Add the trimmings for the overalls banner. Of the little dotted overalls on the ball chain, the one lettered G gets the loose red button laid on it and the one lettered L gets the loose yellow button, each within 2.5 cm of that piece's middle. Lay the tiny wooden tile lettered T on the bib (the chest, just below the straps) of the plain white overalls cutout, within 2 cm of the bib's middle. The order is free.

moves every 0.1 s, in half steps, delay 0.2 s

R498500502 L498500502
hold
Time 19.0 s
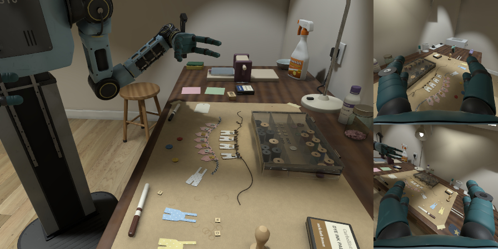C529 R436532330593507536536470412112t519434631i519566631m481566631r481434631e319562331 L511544439544507411411496455112t519566631i519434631m481434631r481566631e426575459

hold
hold
R500498500 L500498500
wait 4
L496502497t500499500i500501500m500501500r500499500
L490516476508502503500t500488500i500512500m500512500r500488500
L479530452519506505500
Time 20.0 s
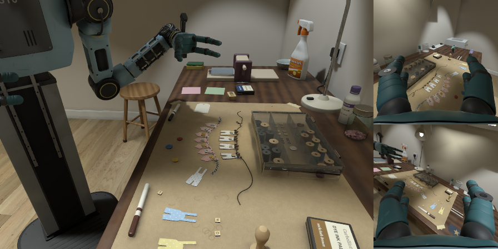C529 R436532329593507536536470412112t519434631i519566631m481566631r481434631e319561331 L512544439544507411411496455112t519566631i519434631m481434631r481566631e426575459

L472544431531510509500t500489500i500511500m500511500r500489500
L471552425537512512500t500489500i500511500m500511500r500489500
L479560430542512515500t500489497i500511499m500511499r500489499
L490566438544514515500t500489493i500511495m500511495r500489495
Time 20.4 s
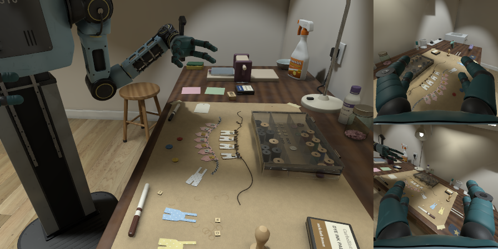C529 R436532329593507536536470412112t519434631i519566631m481566631r481434631e319561331 L508551429540522411409498459088t519552631i519447631m481447631r481553631e422575457

L496570445544514515500t500486486i500511489m500511489r500489489
L500570445544514515500t500484483i500517482m500517482r500483482e527498524
L499572443544514515500t500487486i500515484m500515484r500485484e529500521
L495572441544512515500t500491491i500511488m500511488r500489488e533500519
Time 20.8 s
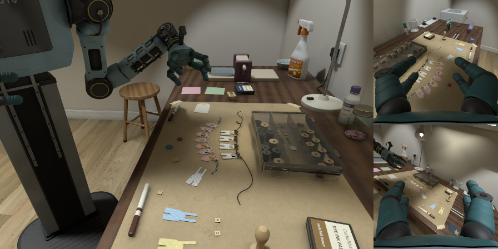C529 R436532329593507536536470412112t519434631i519566631m481566631r481434631e319561331 L506561420532543416406500465060t519536622i519460625m481460625r481540625e423574461

L484576437544512515500t500492495i500509492m500509492r500491492e528500516
L472580435544512515500i500508496m500508496r500492496e520500513
L459584441539512512500t500497499i500505498m500505498r500495498e501498508
L453582452529510509500t500497500i500505499m500505499r500495499e481496505
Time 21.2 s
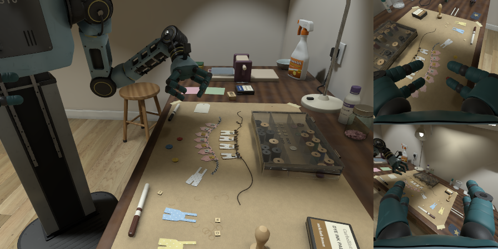C529 R436532329593507536536470412112t519434631i519566631m481566631r481434631e319562331 L505575409521565427404500472032t519523609i519475610m481475610r481525610e427574463

L456568471517506505500t500498499i500503498m500503498r500497498e467494501
L468550485t500495498i500507496m500507496r500493496
L483530495t500499499i500503499m500503499r500497499
L492514501t500497499i500505498m500505498r500494498
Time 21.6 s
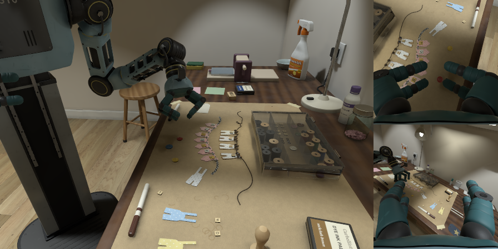C529 R436532329593507536536470412112t519434631i519566631m481566631r481434631e319561331 L497589402515577438403500477022t519519608i519481608m481481608r481519608e423573464

Lt500501501i500498502m500498502r500502502
hold
hold
Lt500501501
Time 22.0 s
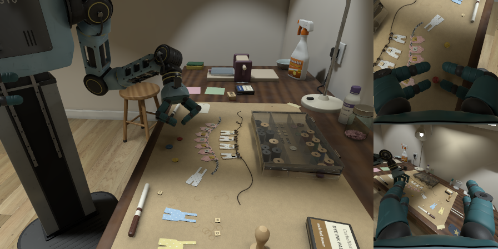C529 R436532329593507536536470412112t519434631i519566631m481566631r481434631e319562331 L496591402515578439403500477018t519518608i519483607m481483607r481516607e422573464

hold
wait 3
L498520502
L498540502
L498556502
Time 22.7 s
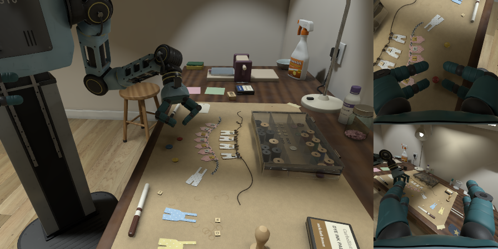C529 R436532329593507536536470412112t519434631i519566631m481566631r481434631e319562331 L496591402515578439403500477021t519519609i519481609m481481609r481519609e422573464

L500556502e485498496
L500546502e489498494
L500532502e493500495
Le496498497
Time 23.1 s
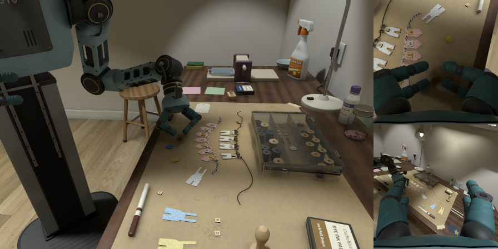C529 R436532329593507536536470412112t519434631i519566631m481566631r481434631e319562331 L496601402514578438403500477021t519519609i519481609m481481609r481519609e419572464

L498506502
hold
Lr500501501
Lm500500501
hold
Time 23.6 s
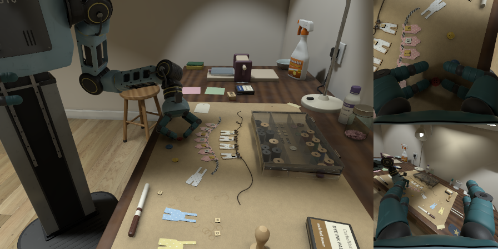C529 R436532329593507536536470412112t519434631i519566631m481566631r481434631e319561331 L496602401515578439403501477021t519519609i519481609m481481608r481518608e418572464

Lt500495500i500505500m500504501r500496501
hold
Lt500495500m500504501r500496501
Lt500495500i500505500m500504501r500496501
Lt500495500i500505500m500504501r500496501
Lt500495500i500505500m500504501r500496501
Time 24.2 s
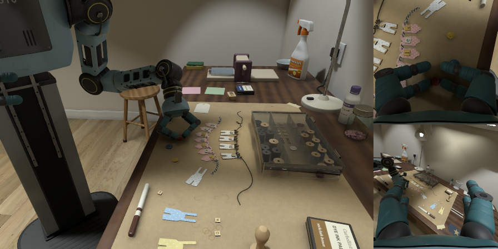C529 R435532329593507536536470412112t519434631i519566631m481566631r481434631e319561331 L496602402515578439403501477012t519514609i519486609m481484608r481515608e418572464

Lt500495500i500505500m500504501r500496501
Lt500495500i500505500m500500501r500498501
Lt500496500i500505500r500501500
Lt500500499i500501499m500502499r500499499
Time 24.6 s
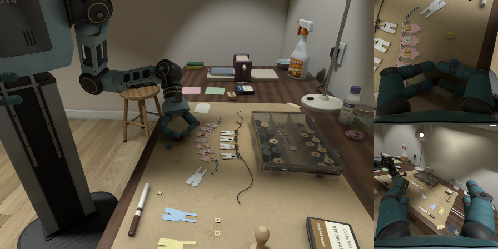C529 R435532329593507536536470412112t519434631i519566631m481566631r481434631e319561331 L496602402515578439403500477000t519508609i519491609m481488609r481511609e418572464

L500500502t500500499m500503499r500498499
L500492502t500500498i500501498
L502484502
L506474503t500498499i500503498m500504498r500496498
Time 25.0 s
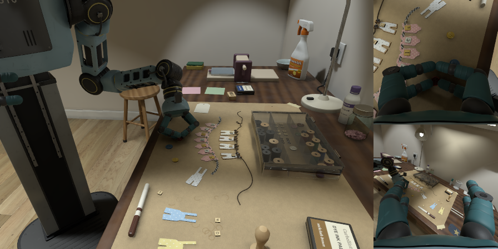C529 R436532329593507536536470412112t519434631i519566631m481566631r481434631e319561331 L496602402515578439403500477000t519507609i519493609m481488609r481512609e418572464

L512468504500502500500t500499500i500501500m500502499r500497499
L519468505i500501500
L527472508i500501499e537508498
L535476511i500501499e539510494
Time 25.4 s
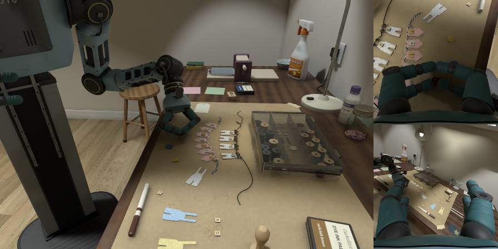C529 R436532329593507536536470412112t519434631i519566631m481566631r481434631e319561331 L498597402514578439402500478000t519506609i519493609m481488609r481511609e422573465

L531484511r500498498e533508495
L519490507
L508496503
hold
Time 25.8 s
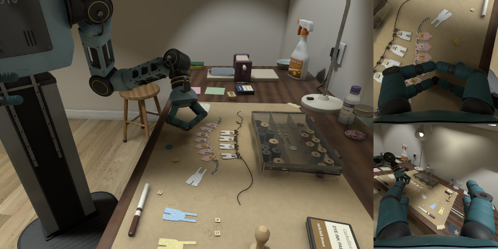C529 R436532329593507536536470412112t519434631i519566631m481566631r481434631e319562331 L503594403514578439402500478000t519506609i519493608m481488609r481511609e427574464

hold
hold
L523494508498488500500
L548488516498476500500
L566484520498464498500
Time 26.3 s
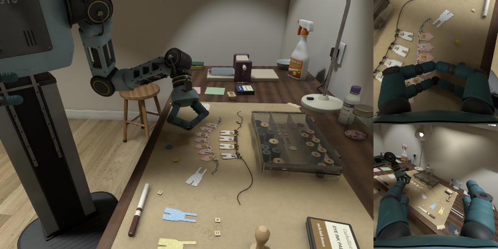C529 R436532329593507536536470412112t519434631i519566631m481566631r481434631e319562331 L503594403514578439402500478000t519506609i519493608m481488609r481511609e428574464

L570484521498458498500e518510473
L566486520496454497500
L562490520496452497500
L562494520496452497500
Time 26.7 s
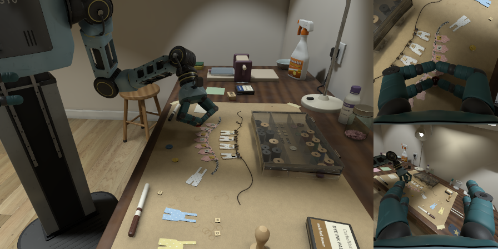C529 R436532329593507536536470412112t519434631i519566631m481566631r481434631e319561331 L516592407528577442410500456000t519506609i519493608m481488609r481511609e432575460

L562500520499452496500e510508463
L566510520499452496500e508508459
L564522520499454496500e508508459
L552536518498464498500e503506466
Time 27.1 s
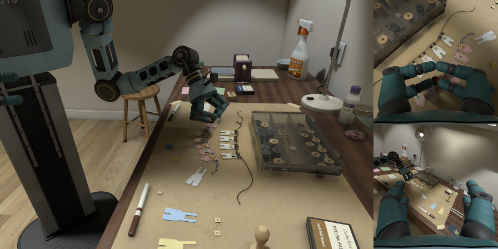C529 R436532329593507536536470412112t519434631i519566631m481566631r481434631e319561331 L525591409542576450423500436000t519506609i519493608m481488609r481511609e433577454

L538546514498474498500
L521544507
L510532504500492498500
L502518502
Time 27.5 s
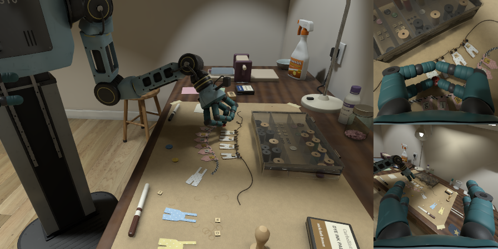C529 R436532329593507536536470412112t519434631i519566631m481566631r481434631e319561331 L535597412552575458437499422000t519506609i519493608m481488609r481511609e434578450

hold
hold
hold
hold
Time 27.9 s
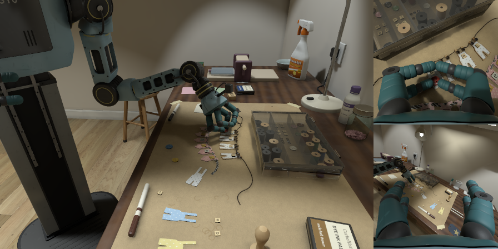C529 R436532329593507536536470412112t519434631i519566631m481566631r481434631e319561331 L535601412553574459439500421000t519506609i519493608m481488609r481511609e433578450

Lt500501499i500500499r500499499
L498500500t500506500i500495500m500498499r500502500
Lt500511501i500490501m500494500r500506501
L498498500t500511501i500489501m500493500r500508501
L493480495r500506500
L482462485500502500500
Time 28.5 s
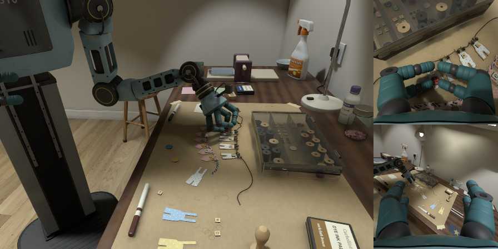C529 R436532329593507536536470412112t519434631i519566631m481566631r481434631e319561331 L535601412553574459439500421011t519514609i519487609m481485609r481514609e433578450

L459450463502512500500e491500495
L436448441502522502500e485500494
L419458425502534502500e480498497
L410468417502540502500e479498503
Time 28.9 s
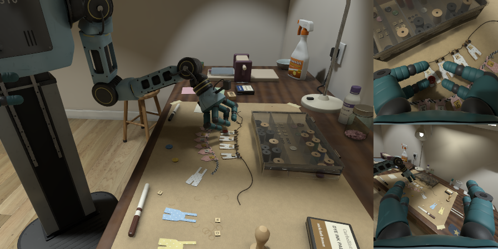C529 R436532329593507536536470412112t519434631i519566631m481566631r481434631e319561331 L531595408552575458437500423022t519519609i519481609m481481609r481519609e432578449

L408482415503544505500e483498505
L406490414503546505500e485498506
L404500414503546505500e485498504
L404508414501544504500
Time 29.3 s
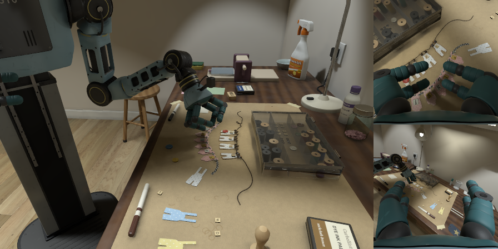C529 R436532329593507536536470412112t519434631i519566631m481566631r481434631e319561331 L516590395541576449421501438022t519519609i519481609m481481609r481519609e428577450

L411516421501534504500e489496519
L424524431500524502500e490496523
L445528453
L466526472
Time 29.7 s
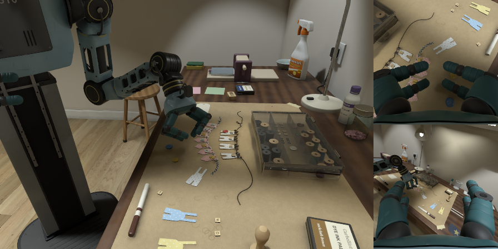C529 R436532329593507536536470412112t519434631i519566631m481566631r481434631e319561331 L500591381527578443410501457022t519519609i519481609m481481609r481519609e426577452

L483518489
hold
hold
hold
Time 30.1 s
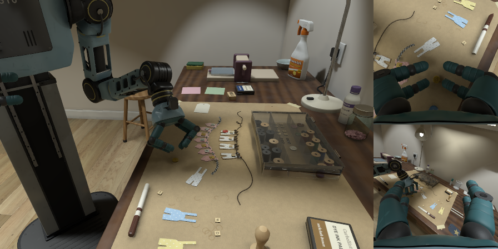C529 R436532329593507536536470412112t519434631i519566631m481566631r481434631e319562331 L495595376525578442408500461022t519519609i519481609m481481609r481519609e424576453

hold
L498512498
L498524498
L498532498
L498528500
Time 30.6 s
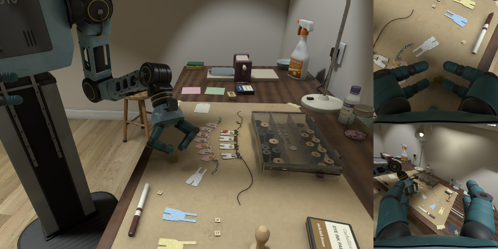C529 R436532329593507536536470412112t519434631i519566631m481566631r481434631e319562331 L494597375525578442408500461022t519519609i519481609m481481609r481519609e424576453

L500522502
L500516502500500500500
hold
hold
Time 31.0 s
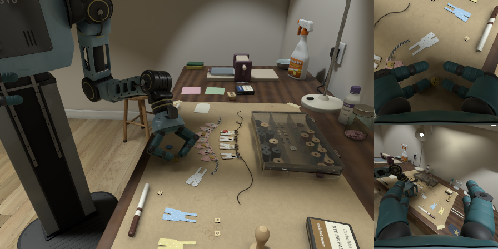C529 R436532329593507536536470412112t519434631i519566631m481566631r481434631e319562331 L494601375525578442408500461022t519519609i519481609m481481609r481519609e423576454

hold
Lt500495500i500505500m500505501r500495501
hold
Lt500495500i500505500
Lt500495500i500505500m500505500r500495500
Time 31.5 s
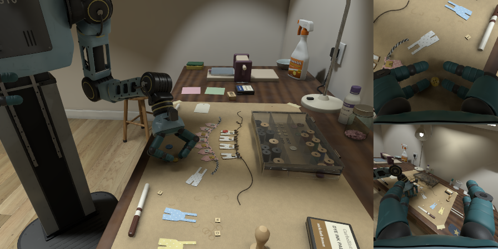C529 R436532329593507536536470412112t519434631i519566631m481566631r481434631e319562331 L494602375525578442408500461018t519517609i519483609m481483609r481517609e423576454

Lt500495500i500505500m500505500r500495500
Lt500495500i500505500m500505500r500495500
Lt500495500i500505500m500500501r500501500
Lt500495500i500505500m500499500r500501500
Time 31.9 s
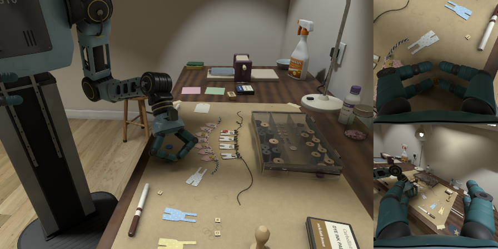C529 R436532329593507536536470412112t519434631i519566631m481566631r481434631e319562331 L494602375525578442408500461006t519511609i519489609m481488609r481512609e423576454

Lt500496500i500505500
Lt500499499i500502499m500503499r500496499
L500498502t500499498i500502498m500505499r500495499
L500490502
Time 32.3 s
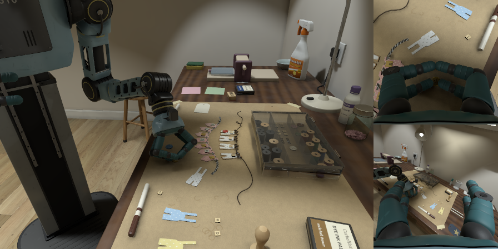C529 R436532329593507536536470412112t519434631i519566631m481566631r481434631e319562331 L494602375525578442408500461000t519506610i519493610m481488609r481512609e423576454

L502482500i500502498e501502492
L506472501e506502489
L512468504
L519468505
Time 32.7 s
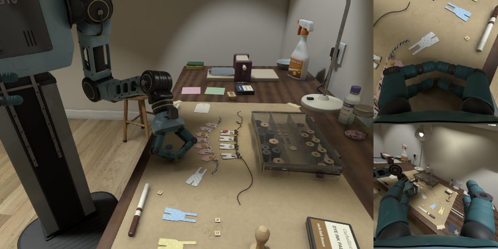C529 R436532329593507536536470412112t519434631i519566631m481566631r481434631e319562331 L495600375525578442408500461000t519506609i519493609m481488610r481511610e423576454

L528472504
L536476506
L532484505
L519490505
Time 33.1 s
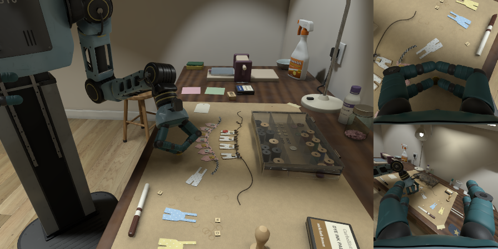C529 R436532329593507536536470412112t519434631i519566631m481566631r481434631e319561331 L499595376525578442408500461000t519506609i519493609m481488610r481511610e428577452

hold
L502498502
hold
hold
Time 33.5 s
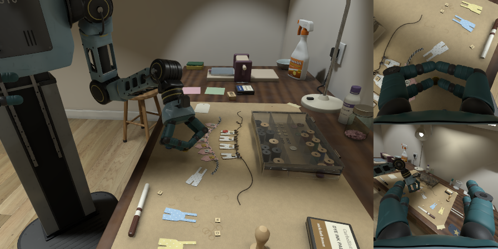C529 R436532329593507536536470412112t519434631i519566631m481566631r481434631e319561331 L502594376525578442408500461000t519506609i519493609m481488610r481511610e431577452

L523494506500492500500i500501499
L547488509500484500500
L571484515500474500500e554502502
L582484517498466498500e566496516
L586490518498460498500e571492525
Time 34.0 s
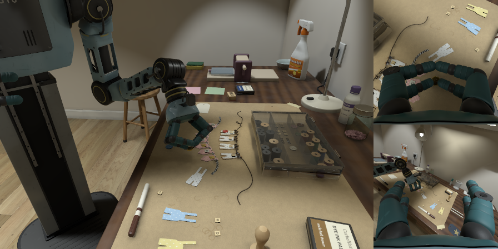C529 R436532329593507536536470412112t519434631i519566631m481566631r481434631e319561331 L508592377528578444411500454000t519506609i519493609m481488610r481511610e435578450

L586496518498458498500e569488525
L583514515498460498500e558490517
L577528514498464498500e546490513
L557540511498474498500m500504497e534490515
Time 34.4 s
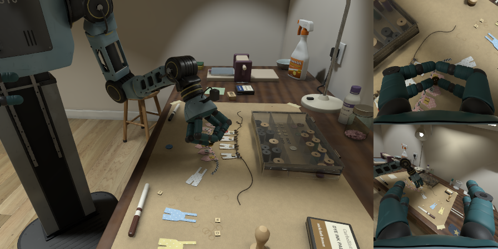C529 R436532329593507536536470412112t519434631i519566631m481566631r481434631e319561331 L525593380542577453425500433000t519506609i519493609m481488610r481511610e447576454

L535542508498484498500e518494513
L515538504
L504528503
L500514502
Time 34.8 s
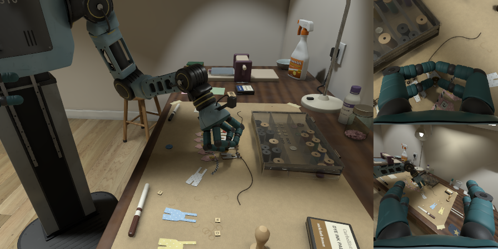C529 R436532329593507536536470412112t519434631i519566631m481566631r481434631e319562331 L531599381547577456432500427000t519506609i519493609m481488610r481511610e451575456

hold
hold
hold
hold
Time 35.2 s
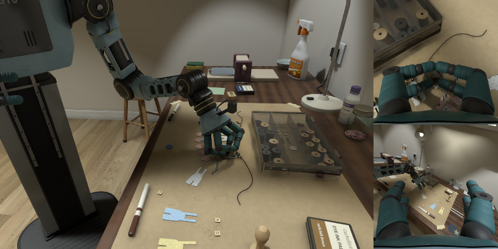C529 R436532329593507536536470412112t519434631i519566631m481566631r481434631e319562331 L531601381547577456432500427000t519506609i519493609m481488610r481511610e451575456

Lt500500499i500500499r500497497
L500502502t500505500i500496500m500500498r500500498
Lt500509501i500492501m500496499r500504499
L498498500t500509501i500491501m500495500r500505500
L493480495m500495500r500505500
L482460487500498500500t500503500e519492509
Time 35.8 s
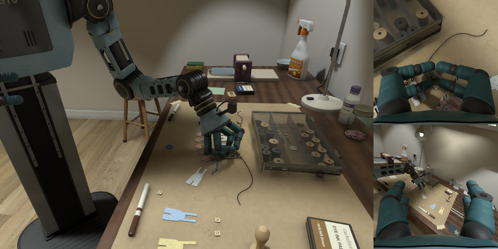C529 R436532329593507536536470412112t519434631i519566631m481566631r481434631e319562331 L531601381547577456432500427008t519512609i519488609m481487609r481513609e451575456

L461446466500494498500m500499500r500501500e569464551
L436444443498490498500e631420581
L414456430498486500500e689370574
L404472428498484502500e702342526
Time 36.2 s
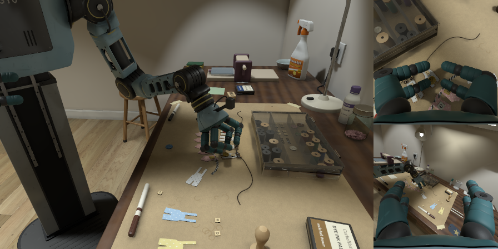C529 R436532329593507536536470412112t519434631i519566631m481566631r481434631e319561331 L528594377549576457434501425017t519517609i519483610m481483609r481517609e460570462

L404490438500480502500e679346467
L413498448500478502500e633376424
L417502449500478500500e589414397
L414504440498478500500e554450375
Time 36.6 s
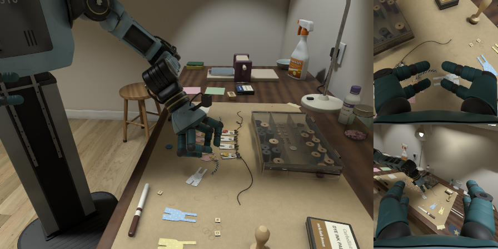C529 R436532329593507535536470412112t519434631i519566631m481566631r481434631e319561331 L511589364554575461441500419017t519517609i519483610m481483609r481517609e490547459

L413510434498482500500e527476369
L419518437e509492380
L435522449500494500500e498498407
L457522467e495500439
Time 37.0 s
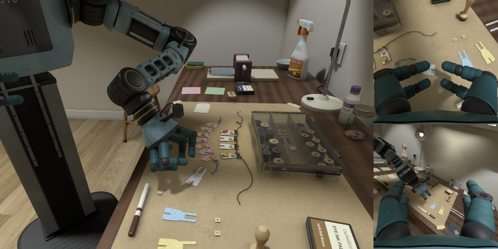C529 R436532330593507536536470412112t519434631i519566631m481566631r481434631e319561331 L497591354559574468452500412017t519517609i519483610m481483609r481517609e496541439

L476518484e495498465
L491512495
hold
hold
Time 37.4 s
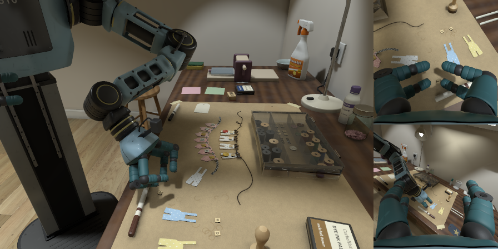C529 R436532329593507536536470412112t519434631i519566631m481566631r481434631e319561331 L490595349559574469454500411017t519517609i519483610m481483609r481517609e495541431

hold
L498512500e499500494
L496524497e500496488
L496532497e500496484
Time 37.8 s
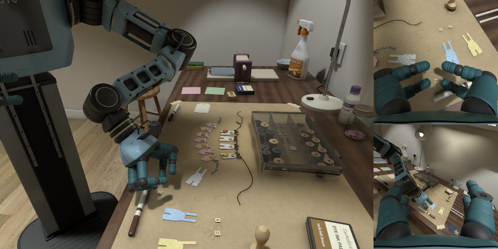C529 R436532329593507536536470412112t519434631i519566631m481566631r481434631e319561331 L490596349559574469453500412017t519517609i519483610m481483609r481517609e495541431

L498530498e500494486
L498522500e500496490
L498514502e499498494
L498508502e501498496
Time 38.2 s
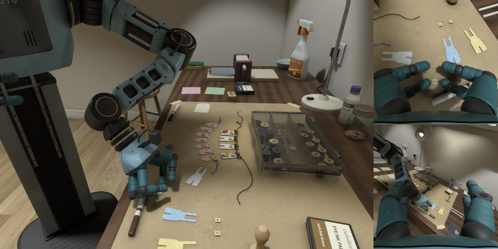C529 R436532329593507536536470412112t519434631i519566631m481566631r481434631e319561331 L489601348559574469453500412017t519517609i519483610m481483609r481517609e495540428

hold
L500502502
hold
hold
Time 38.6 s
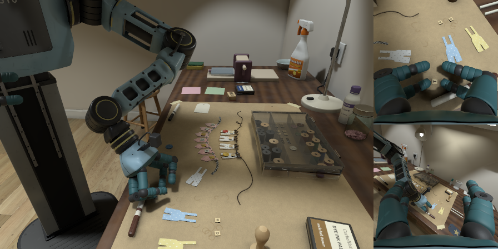C529 R436532329593507536536470412112t519434631i519566631m481566631r481434631e319561331 L489602348559574469453500412017t519517609i519483610m481484609r481517609e495540428

Lt500495500i500505500m500505500r500495500
hold
Lt500495500i500505500m500505500r500495500
Lt500495499i500505499m500505500r500495500
Lt500495500i500505500m500505501r500495501
Lt500495500i500505500
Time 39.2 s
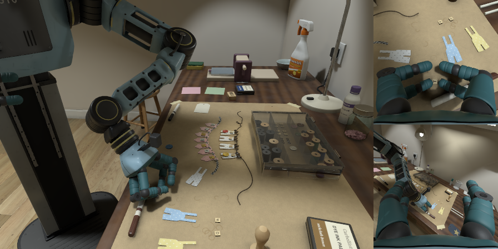C529 R436532329593507536536470412112t519434631i519566631m481566631r481434631e319561331 L489602348559574469453500412007t519512609i519488609m481488609r481512609e495540428

Lt500495500i500505500m500505500r500495500
Lt500500499i500501499m500501499r500499499
L500498502t500499498i500502497m500503497r500497497
L500490502t500500499i500501498m500502498r500498498
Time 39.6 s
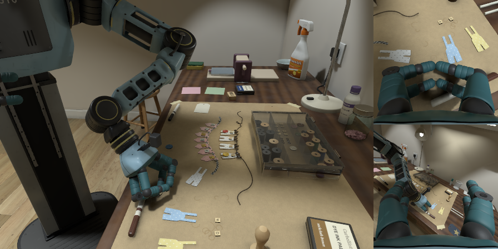C529 R436532329593507536536470412112t519434631i519566631m481566631r481434631e319561331 L489602348559575469453500412000t519506609i519493610m481492610r481508610e495540428

L502480502t500499499i500502498m500503498r500497498
L505472505i500501500m500502499
L511468508i500501499r500498498
L516468513
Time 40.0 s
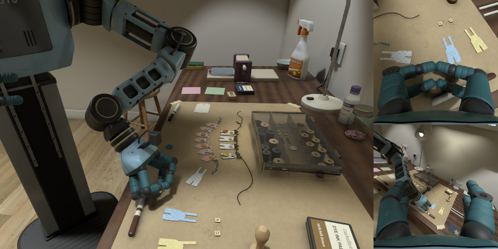C529 R436532329593507536536470412112t519434631i519566631m481566631r481434631e319561331 L490599348559574469453500412000t519507608i519493608m481492609r481508609e496539428

L524472516i500501499m500502498
L529476521r500498499
L527484518
hold
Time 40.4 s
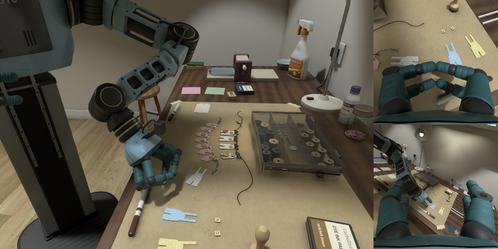C529 R436532329593507536536470412112t519434631i519566631m481566631r481434631e319561331 L493595350559574469453500412000t519506608i519493608m481491609r481508609e498536432

L507496505
L502498502
hold
hold
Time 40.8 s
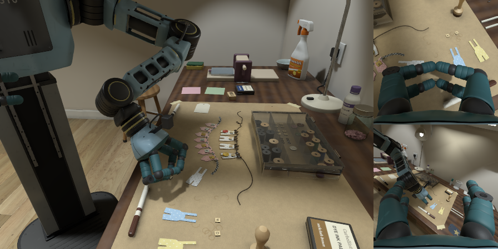C529 R436532329593507536536470412112t519434631i519566631m481566631r481434631e319561331 L496593352559574469453500412000t519506608i519493608m481492609r481509609e499535434

L515496510500514500500
L529494519500528500500
L539494524502540500500
L539496524502544500500
L535500522500546502500m500502499
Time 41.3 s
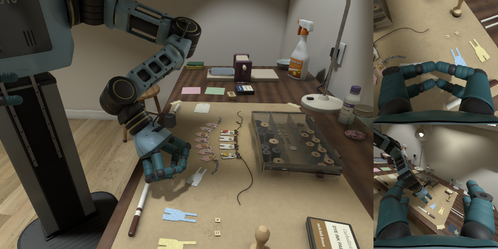C529 R436532329593507536536470412112t519434631i519566631m481566631r481434631e319561331 L498593353556575464445500416000t519506608i519493608m481492609r481509609e500532441

L531504521500546502500
L529510521500546502500
L529516521500544500500
L527526520500540500500
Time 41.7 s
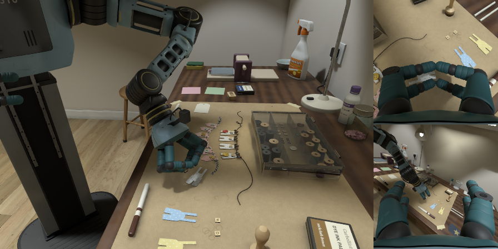C529 R436532329593507536536470412112t519434631i519566631m481566631r481434631e319561331 L504593356544575451425500434000t519506608i519493608m481492609r481509609e501526453

L524534518500532500500
L516534515500520502500
L507526507
L502514502
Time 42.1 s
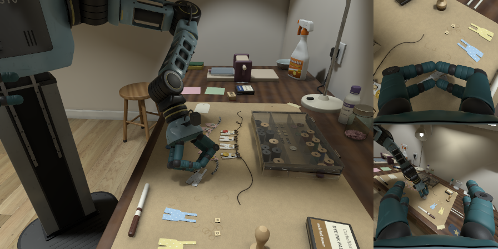C529 R436532330593507536536470412112t519434631i519566631m481566631r481434631e319561331 L509599359531576442412500452000t519506608i519493608m481492609r481508609e500524459

hold
hold
L498498502
hold
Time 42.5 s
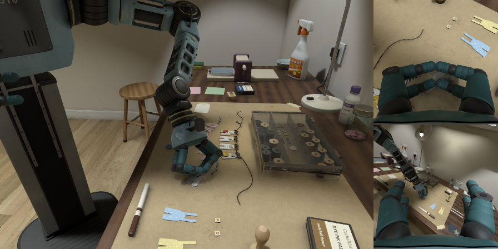C529 R436532329593507536536470412112t519434631i519566631m481566631r481434631e319561331 L509601359530576442411500454000t519506608i519493608m481492609r481508609e500524459

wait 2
L498500500t500501500i500500499m500501499r500499499
Lt500506501i500495501m500496500r500504500
Lt500511501i500489501m500490500r500510500
L498496502t500512501i500488501m500489500r500511500
L497480504m500491500
L497458506
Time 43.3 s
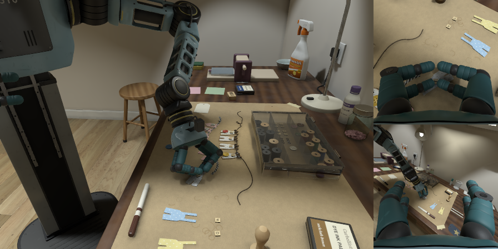C529 R436532329593507536536470412112t519434631i519566631m481566631r481434631e319561331 L509601359530576442411500454011t519514609i519487609m481486609r481514609e500525459

L492430513
L486408524
L478398537
L474398547
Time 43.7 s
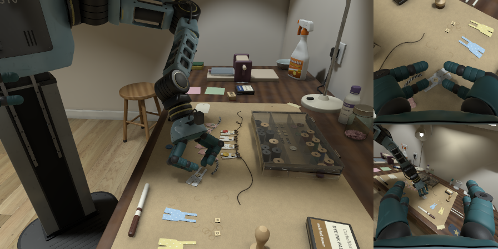C529 R436532329593507536536470412112t519434631i519566631m481566631r481434631e319561331 L509593361530576442411500453024t519520609i519480609m481480609r481520609e500520464

L473412546
L475430543
L482458527
hold
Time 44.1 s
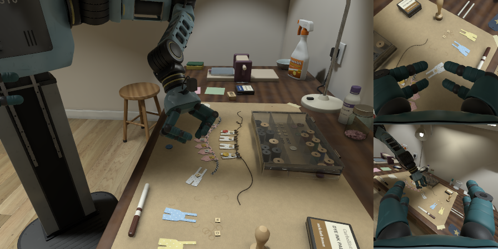C529 R436532330593507536536470412112t519434631i519566631m481566631r481434631e319561331 L505577368530575442412500453024t519520609i519480609m481480609r481520609e496514474

hold
L498498502
hold
hold
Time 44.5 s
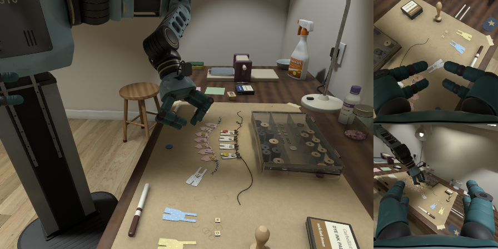C529 R436532329593507536536470412112t519434631i519566631m481566631r481434631e319561331 L504573370530576442411500454024t519520609i519480609m481480609r481520609e495513476

hold
hold
hold
hold
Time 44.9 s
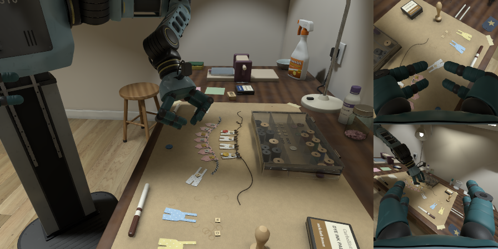C529 R436532330593507536536470412112t519434631i519566631m481566631r481434631e319561331 L503573370530576442411500454024t519520609i519480609m481480609r481520609e495513476

hold
hold
hold
hold
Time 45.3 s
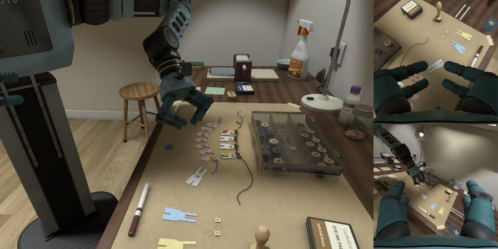C529 R436532329593507536536470412112t519434631i519566631m481566631r481434631e319561331 L504573370530576442411500454024t519520609i519480609m481480609r481520609e495513476

done
